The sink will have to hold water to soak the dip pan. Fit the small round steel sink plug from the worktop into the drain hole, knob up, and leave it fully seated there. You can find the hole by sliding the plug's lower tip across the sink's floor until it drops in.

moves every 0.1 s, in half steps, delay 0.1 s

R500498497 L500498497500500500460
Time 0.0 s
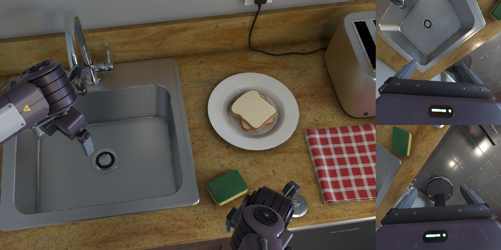C560 R533747318500600500579500439110e525652237 L432731373500600500580500440110e390657309

R507498492500502500500 L507504492502500499460
R516500482500508500500 L513514484503502495460
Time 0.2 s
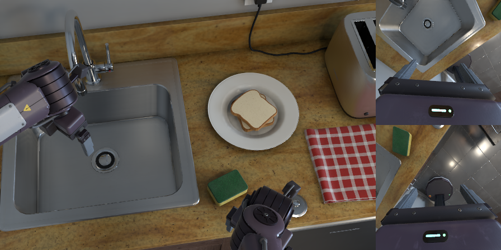C560 R534747317500600500579500439110e525652237 L433731373500600500580500440110e389658309

R532500472500516500500e526502487 L526530474507504487500
R544498465500522500500e536504481 L539546466511504478460
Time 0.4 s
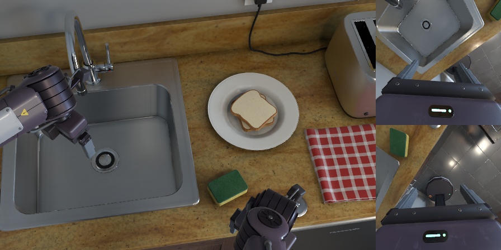C560 R537747315500600500575500434110e528652235 L435735371505600502579498438087e383661309

R547498460500528500500e539504479 L550556460513506474461
R550498460500534500500e538504477 L556562458516508472500
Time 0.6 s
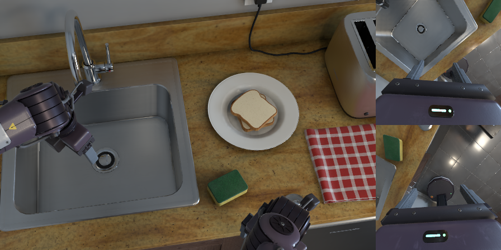C560 R542747311500600500568500427110e532652232 L440741367514599507577493437058e375668310

R549500461500536500500e537506479 L559560458516510469500
R549500461500536500500e535508480 L559556461515510470500
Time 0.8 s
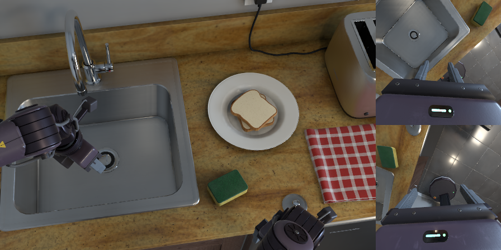C560 R547747307500600501557501418110e537652229 L447748362526596512574489433048e366678311

R547500463500534500500e535510480 L557550465514510473500
R547500463500534500500e535512480 L555546469516510475500
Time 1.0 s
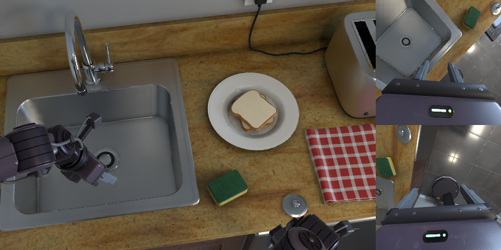C560 R553747303500600501546501411110e541653225 L453754359536592516570485430048e362687313

R545500464500530500500e531512481 L553542473516510475500
R542498466499524498500e528512483 L550538476517512476500e479578506
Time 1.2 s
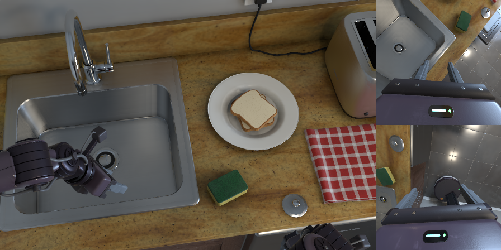C560 R559747298500600501533501406110e544654222 L461760356548586520564482425048e358697314

R533498471499516498500e523510487 L549532479517512476500e489542499
R522498480500510500500e517508492 L549528481515512478500e495516497
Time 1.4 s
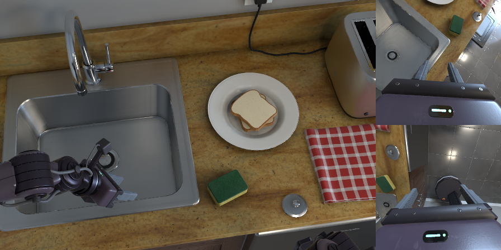C560 R562747296500600500528500404110e547655220 L466763354556580523559482421048e357702314

R513500487 L550526486515512480500e499516506
L551522490516514482500e507532515
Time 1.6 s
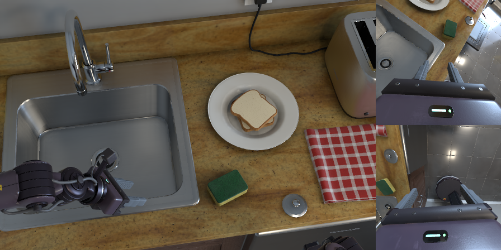C560 R563747295500600500527500404110e548656219 L471766353561575525555482419048e357703314

R503498498 L556520496516514482500
L562516501518514481500
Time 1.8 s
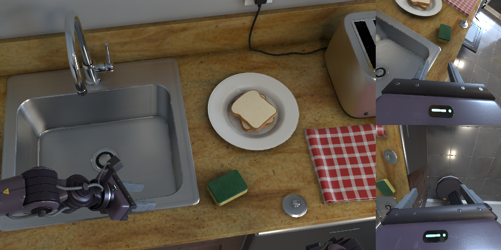C560 R563747295500600500527500404110e548656219 L479769352569568526548484414048e358709316

L572514504518516484500
L584510510520516487500e549646530
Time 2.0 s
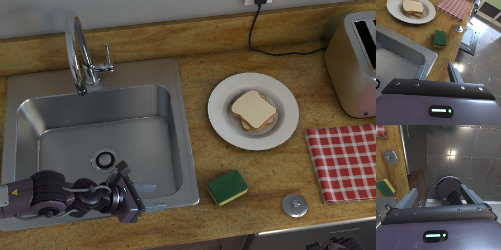C560 R563747295500600500527500404110e548656219 L485770353573563526543486411048e360721319

L595504514518512491500
L599502516513510497500
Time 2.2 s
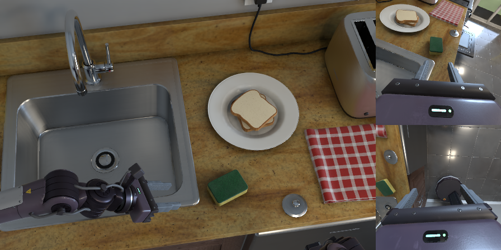C560 R563747295500600500527500404110e548656219 L498771356577558526537492408048e368737322

L602502513510508503500
R499500496 L604502512507504505500
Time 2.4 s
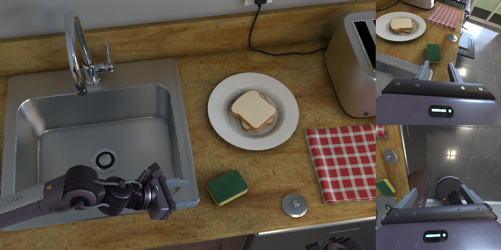C560 R563747295500600500527500404110e548656219 L506771357577558526535494407048e380747326

L604504512505500509500
L601506509502498512500
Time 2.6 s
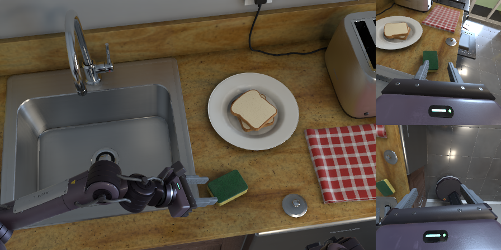C560 R563747295500600500527500404110e548656219 L521772359575561526535498406048e394752330

L602508503498496514500
L601512502497492515500
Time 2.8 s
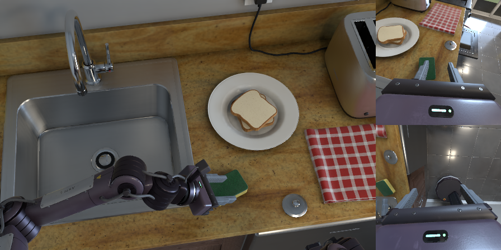C560 R563747295500600500527500404110e548656219 L529773359572564527536498407048e408754333

L600514500497490515500
L599516496495490517500
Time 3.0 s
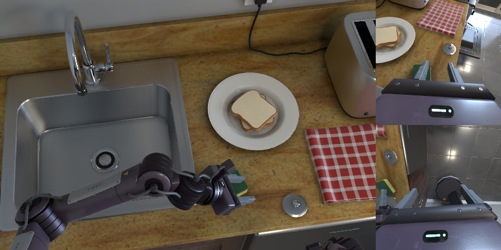C560 R563747295500600500527500404110e548656219 L544775359566570528539500408048e422752333

L595520494492488516500
L591520492492486516500
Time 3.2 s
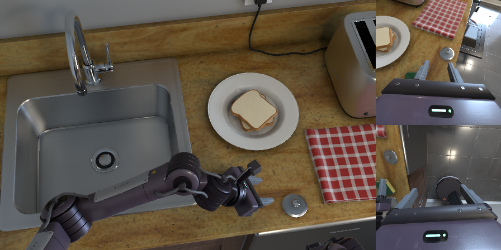C560 R563747295500600500527500404110e548656219 L552777359562573529542500409048e437749332

L578520492493488513500
L561516493493490511500
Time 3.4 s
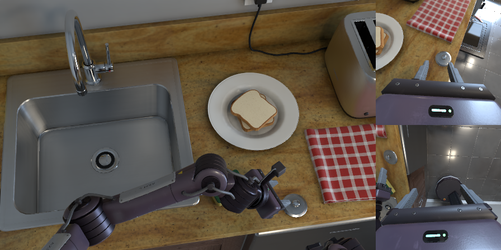C560 R563747295500600500527500404110e548655219 L561779358556578529546500411048e449745329

L540512496493492508500
L524506499497494505500
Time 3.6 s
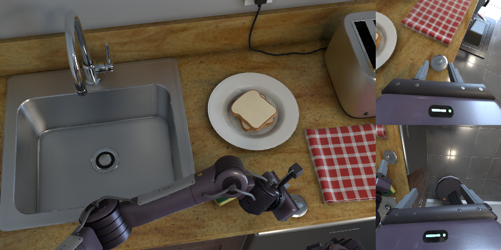C560 R564747294500600500527500404110e548655219 L568781357552581529549500413048e456742326

L510504500
L502500499
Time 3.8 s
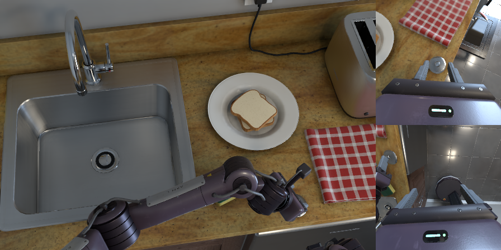C560 R563747294500600500527500404110e548655219 L569782357551581529549500413048e458741325

R497498500
hold
hold
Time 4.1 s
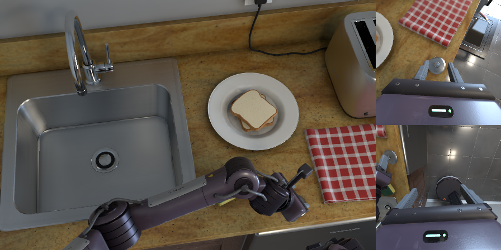C560 R563747295500600500527500404110e548656219 L569781357551581529549500413048e458741325

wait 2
R496496498 L493498498
hold
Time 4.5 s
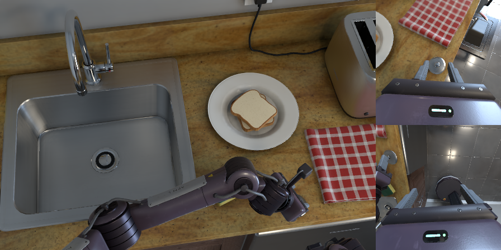C560 R563747295500600500527500404110e548655219 L569781357551581529549500413048e458741325

hold
R496500498
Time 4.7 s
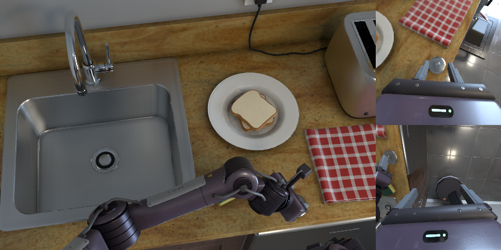C560 R563747295500600500527500404110e548655219 L568781357551581529549500413048e458741325

hold
L499500498
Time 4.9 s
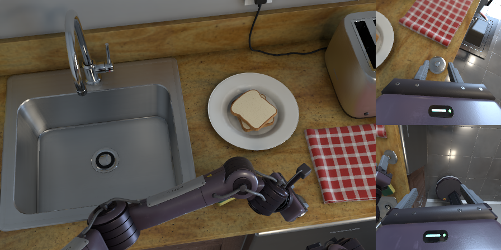C560 R563747294500600500527500404110e548655219 L568781357551581529549500413048e458741325

L500512500
L504526502500498500500
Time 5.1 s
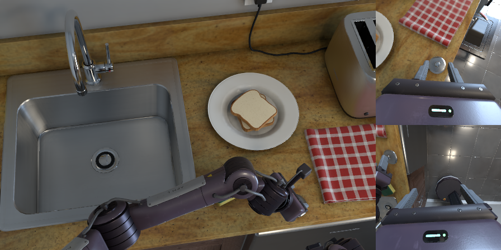C560 R563747294500600500527500404110e548655219 L569783357551581529549500413048e458741325

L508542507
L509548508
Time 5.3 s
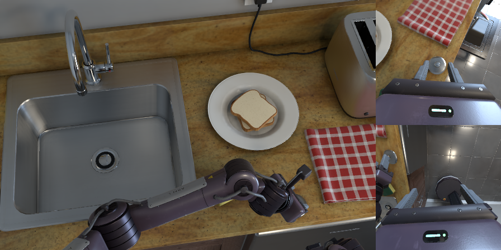C560 R563747294500600500527500404110e548655219 L570787358551581530550500414048e459742324

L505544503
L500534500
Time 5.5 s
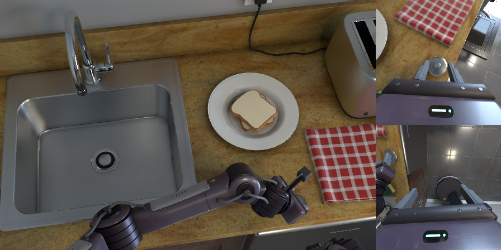C560 R563747294500600500527500404110e548655219 L571793358550581529550500413048e460743323

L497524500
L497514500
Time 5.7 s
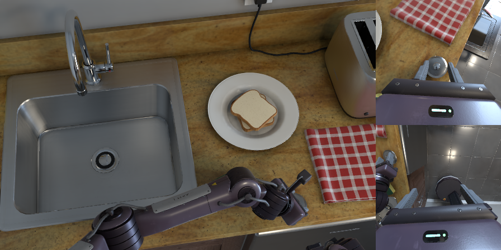C560 R563747294500600500527500404110e548655219 L571796359551581530550500414048e459744322

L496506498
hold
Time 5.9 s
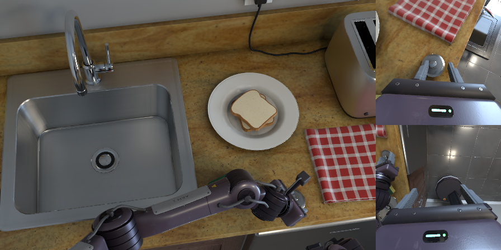C560 R563747294500600500527500404110e548655219 L571797359551581530550500414048e459744322

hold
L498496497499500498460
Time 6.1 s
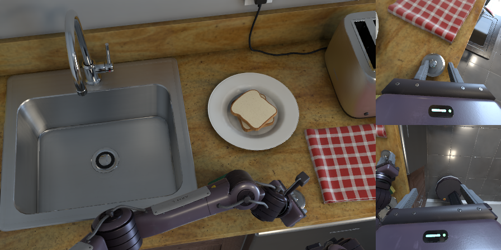C560 R563747295500600500527500404110e548655219 L571797359551581530550500414048e459745322

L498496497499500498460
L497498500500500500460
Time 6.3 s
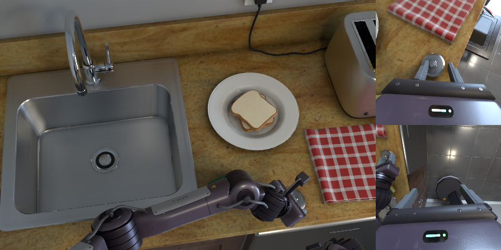C560 R563747294500600500527500404110e548655219 L571797359551581529550500414048e459745322

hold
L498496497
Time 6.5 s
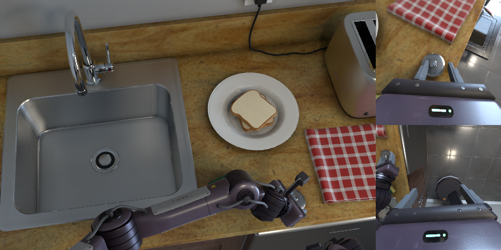C560 R563747294500600500527500404110e548655219 L571797359551581529550500414044e459745322

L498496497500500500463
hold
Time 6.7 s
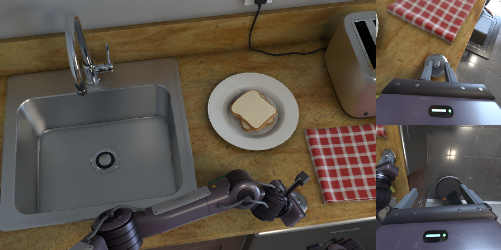C560 R563747294500600500527500404110e548655219 L571797358551581529550500413020e459745322

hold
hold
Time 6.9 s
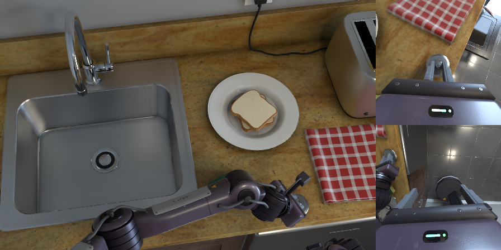C560 R563747294500600500527500404110e548655219 L571797358551581529550500413019e460744322

hold
L494482499e504486505
L490464500
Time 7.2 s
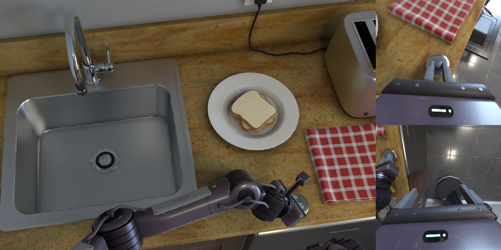C560 R563747294500600500527500404110e548656219 L571794359551581530550500414019e459744323

L478442505
L465428510500496500500
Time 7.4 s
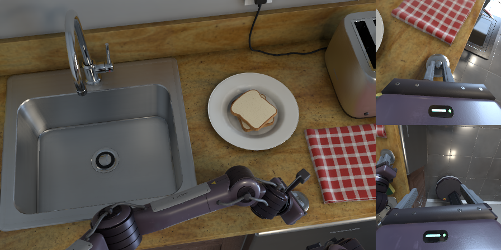C560 R563747294500600500527500404110e548656219 L569790359551581530550500414019e458742324

L438428521500492500500
L416444529500490500500
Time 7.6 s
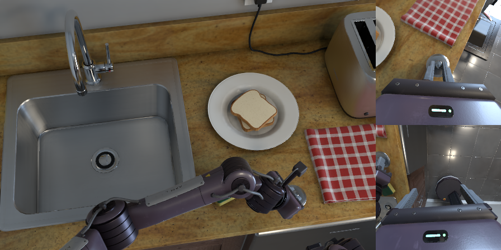C560 R563747294500600500527500404110e548656219 L561780362550581532554500416019e454742327

L399468537498488501500
L393488539498486501500
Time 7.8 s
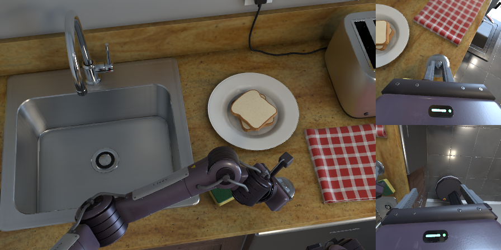C560 R563747294500600500527500404110e548656219 L553778365549581533556500417019e447744330

L391498540500484500500e426514523
L391500540500484500500e421514519
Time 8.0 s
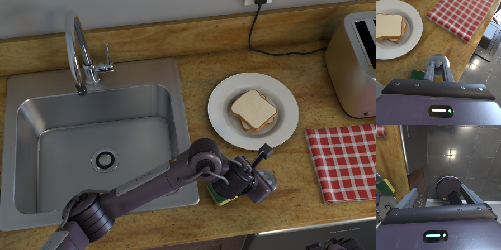C560 R563747295500600500527500404110e548656219 L542777370547581536561500421019e438746333

L390500539498484501500
R498498497 L390500539498482501500
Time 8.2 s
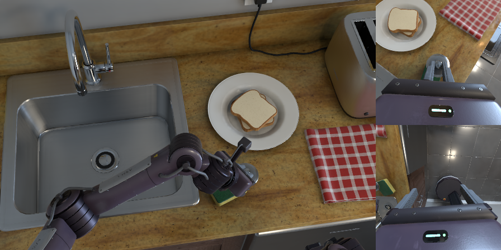C560 R563747295500600500527500404110e548655219 L527777376544581539567500426019e430748335

L390500539500480500500
L390502539500480500500e417486512
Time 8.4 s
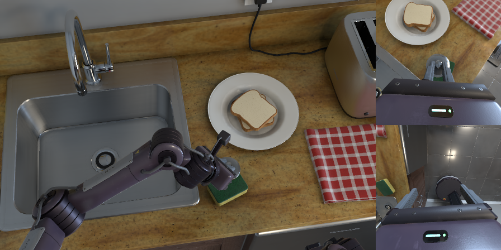C560 R563747295500600500527500404110e548655219 L515778380541581542572499431019e421749335

L391500540501480502500e410460518
L391498540500480500500e408454512
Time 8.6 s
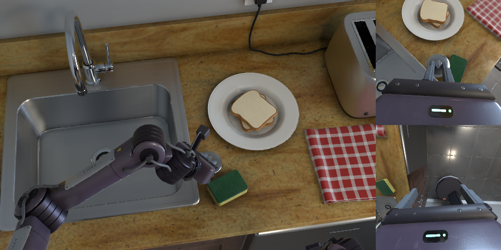C560 R563747295500600500527500404110e548655219 L504778385537581546578500437019e411745337

L392498537498482501500e417466502
L392500537498482501500e424480491
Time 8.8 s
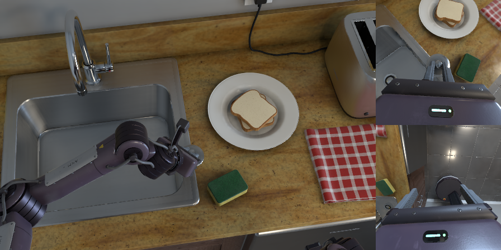C560 R563747295500600500527500404110e548656219 L492778390534581548582500442019e401741337

L395502538500482500500e429484485
L395506538500482500500
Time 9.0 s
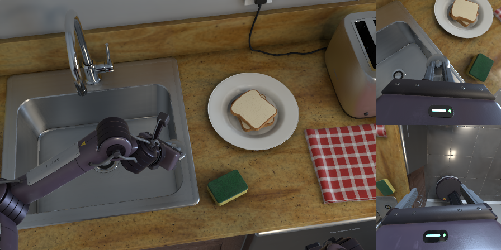C560 R563747295500600500527500404110e548655219 L480778394531581550585500448019e392739336

L396514536500484500500
L398526535500484500500
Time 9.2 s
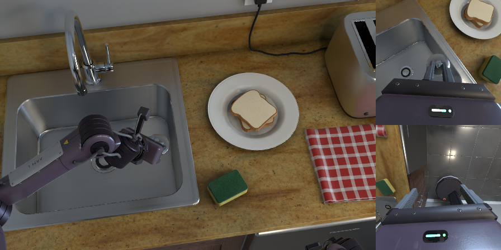C560 R563747295500600500527500404110e548655219 L471780398528581551588499452019e384737333

L402538532500486500500
L408550529501488502500
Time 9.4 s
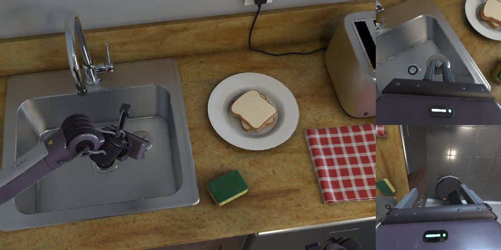C560 R563747295500600500527500404110e548655219 L461784402525581552590499457019e377735330

L417562527503490500500
L424572527502492499500
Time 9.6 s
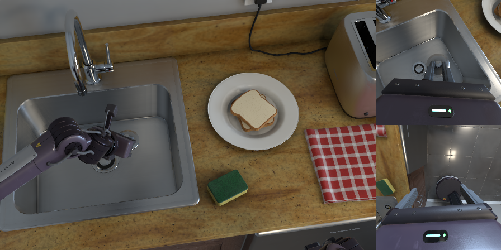C560 R563747295500600500527500404110e548655219 L451791405523581554592500461019e372733327

L433582522
L441588519
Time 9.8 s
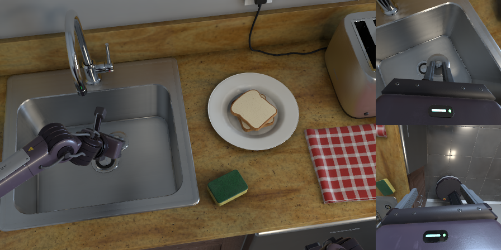C560 R563747295500600500527500404110e548655219 L444800408522581554593499462019e369732324

L448588515
L456584512
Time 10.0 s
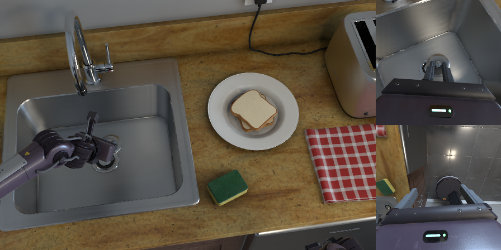C560 R563747295500600500527500404110e548656219 L438810410523581554593499462019e368734323

L465574507
L472558507
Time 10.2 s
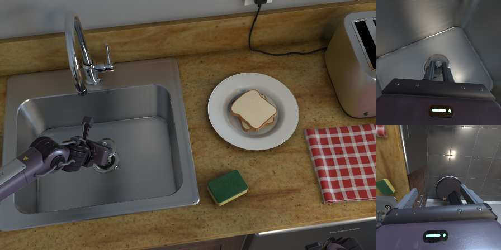C560 R563747295500600500527500404110e548656219 L433821412523581554593499462019e368736323

L480538503
L487522500
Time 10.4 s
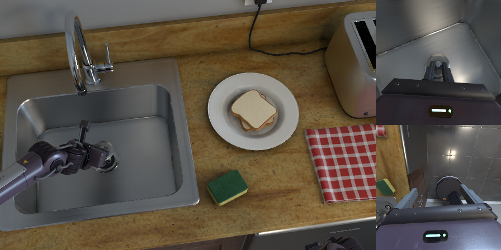C560 R563747295500600500527500404110e548656219 L431824413523581554593499462019e368738322

L496508498
L499500498
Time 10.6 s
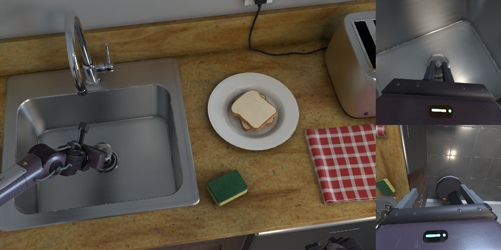C560 R563747295500600500527500404110e548656219 L431825413523581554593499462019e369738322

hold
hold
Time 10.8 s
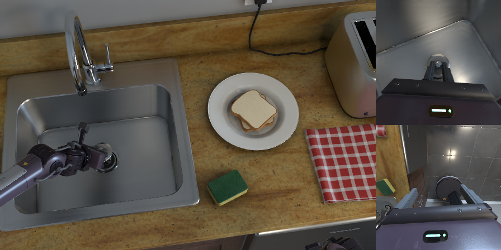C560 R563747295500600500527500404110e548656219 L431825413523581554593499462019e369738322

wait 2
L502496496
L505496496
hold
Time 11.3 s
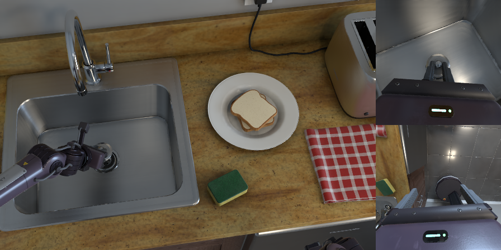C560 R563747295500600500527500404110e548656219 L431825413523581554593499462019e369738322

hold
hold
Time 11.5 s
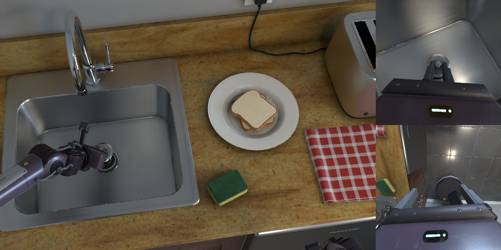C560 R563747295500600500527500404110e548656219 L431825413523581554593499462019e369739322

L499512496
L500528497
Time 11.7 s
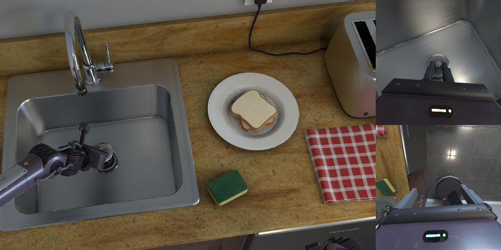C560 R563747295500600500527500404110e548655219 L431826413523581554593499462019e369739322

L502540496
L500544497
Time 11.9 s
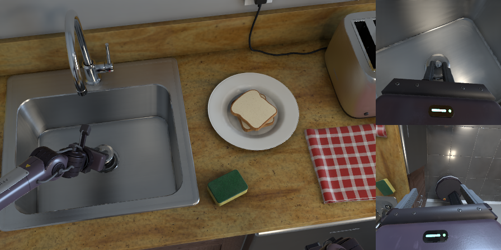C560 R563747295500600500527500404110e548656219 L431831413523581554593499462019e371742322

L500540497
L500528497
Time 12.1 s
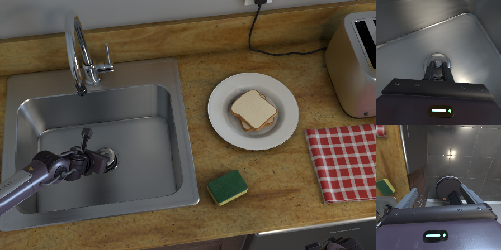C560 R563747295500600500527500404110e548656219 L431836413523581554593499462019e372745322

L499518496
L499510496
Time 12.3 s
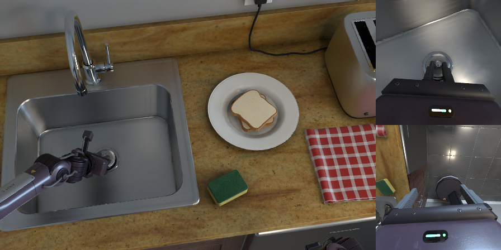C560 R563747295500600500527500404110e548655219 L431839413523581554593499462019e373746322

L501506494
L499506496
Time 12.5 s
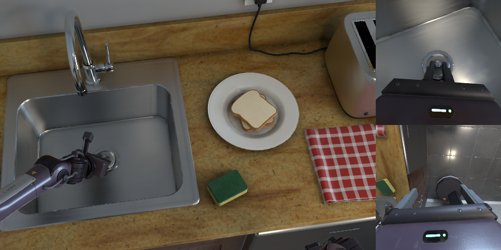C560 R563747295500600500527500404110e548655219 L431839413523581555593500462019e373746322

hold
hold
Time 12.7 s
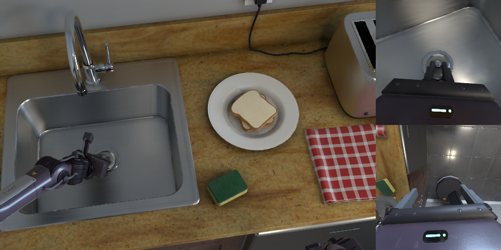C560 R563747294500600500527500404110e548655219 L431839413523580555593500462019e373747322

hold
L499500498
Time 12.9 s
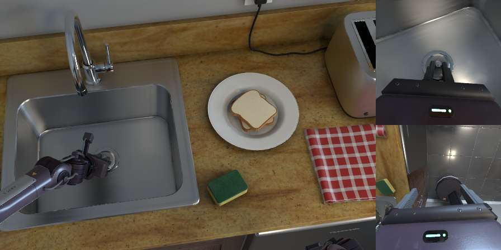C560 R563747295500600500527500404110e548656219 L431839413523580555593500462019e373747322

L499498498498500501519
hold
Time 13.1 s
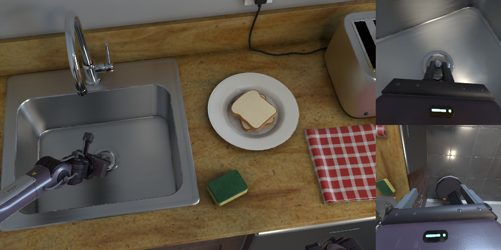C560 R563747295500600500527500404110e548656219 L431839413522581555593500462019e374747322

hold
hold
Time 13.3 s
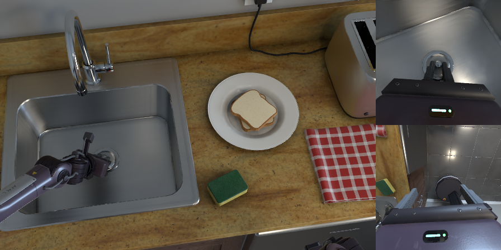C560 R563747295500600500527500404110e548656219 L431839413522581554593500462020e374747322

hold
hold
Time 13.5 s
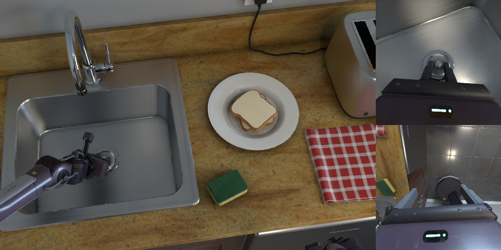C560 R563747295500600500527500404110e548656219 L431839413522581554593500462038e374747322

L500494497500500500510
L500482497
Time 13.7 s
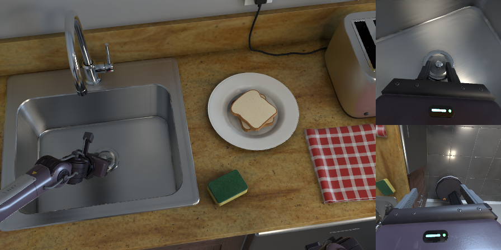C560 R563747295500600500527500404110e548656219 L431839413522581554593500462048e373746322

L500464497
L506442495
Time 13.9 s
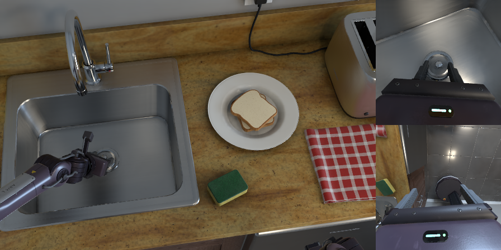C560 R563747295500600500527500404110e548655219 L431834413522581554593500462048e372745322

L512422493
L528408490
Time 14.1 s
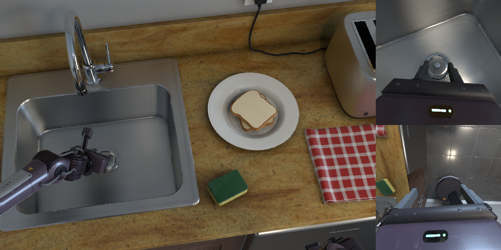C560 R563747295500600500527500404110e548655219 L433825412522581554593500462048e370741322

L543404484
L553406481
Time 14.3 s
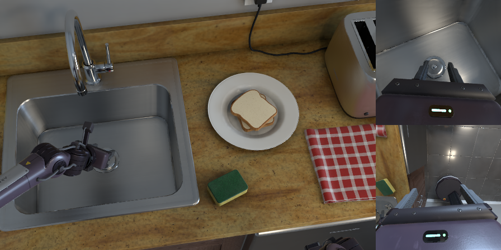C560 R563747295500600500527500404110e548656219 L437818411522581554593500462048e369737323

L558408480
L558414480e516492518
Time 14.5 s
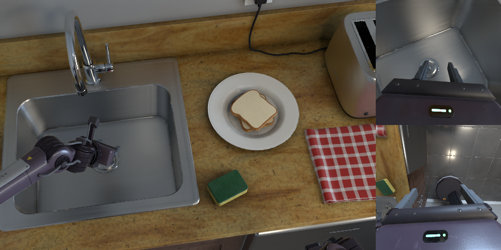C560 R563747295500600500527500404110e548656219 L443808409522581555593500462048e369736324

L553420481e523498520
L545432482
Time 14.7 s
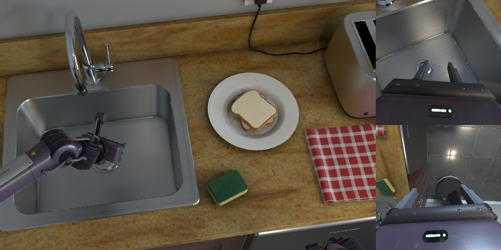C560 R563747295500600500527500404110e548655219 L449799407522581555593500462048e371735326

L534446485
L524462491
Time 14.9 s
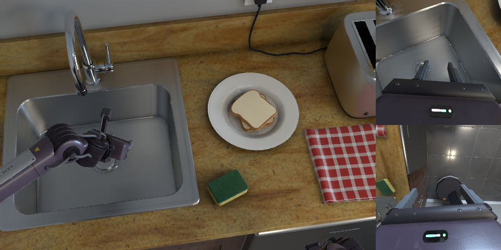C560 R563747295500600500527500404110e548655219 L453792405522581554593500462048e373735327

L515476493
L508488494
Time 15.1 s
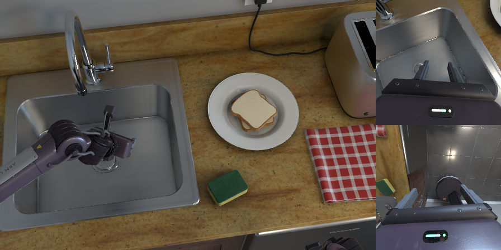C560 R563747295500600500527500404110e548655219 L454790405522581554593500462048e374736328

hold
hold
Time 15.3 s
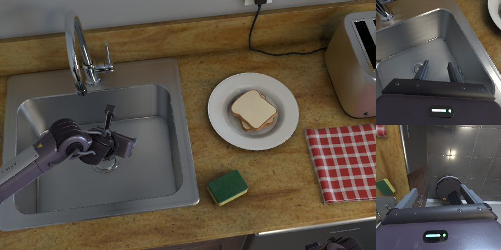C560 R563747295500600500527500404110e548655219 L455790405522581554593500462048e375736328

hold
hold
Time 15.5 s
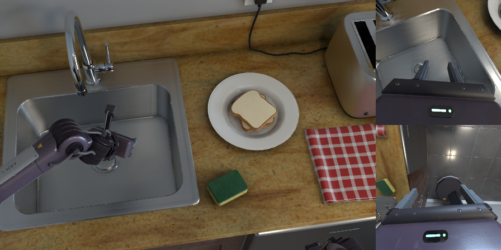C560 R563747295500600500527500404110e548655219 L455790405522581554593500462048e375736328

hold
hold
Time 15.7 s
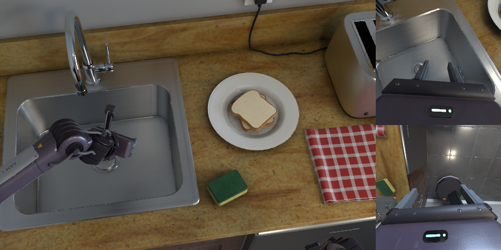C560 R563747295500600500527500404110e548655219 L455790405522581554593500462048e375736328

hold
hold
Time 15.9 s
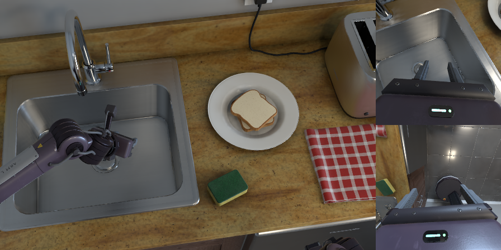C560 R563747295500600500527500404110e548655219 L455790405522581554593500462048e375736328

done
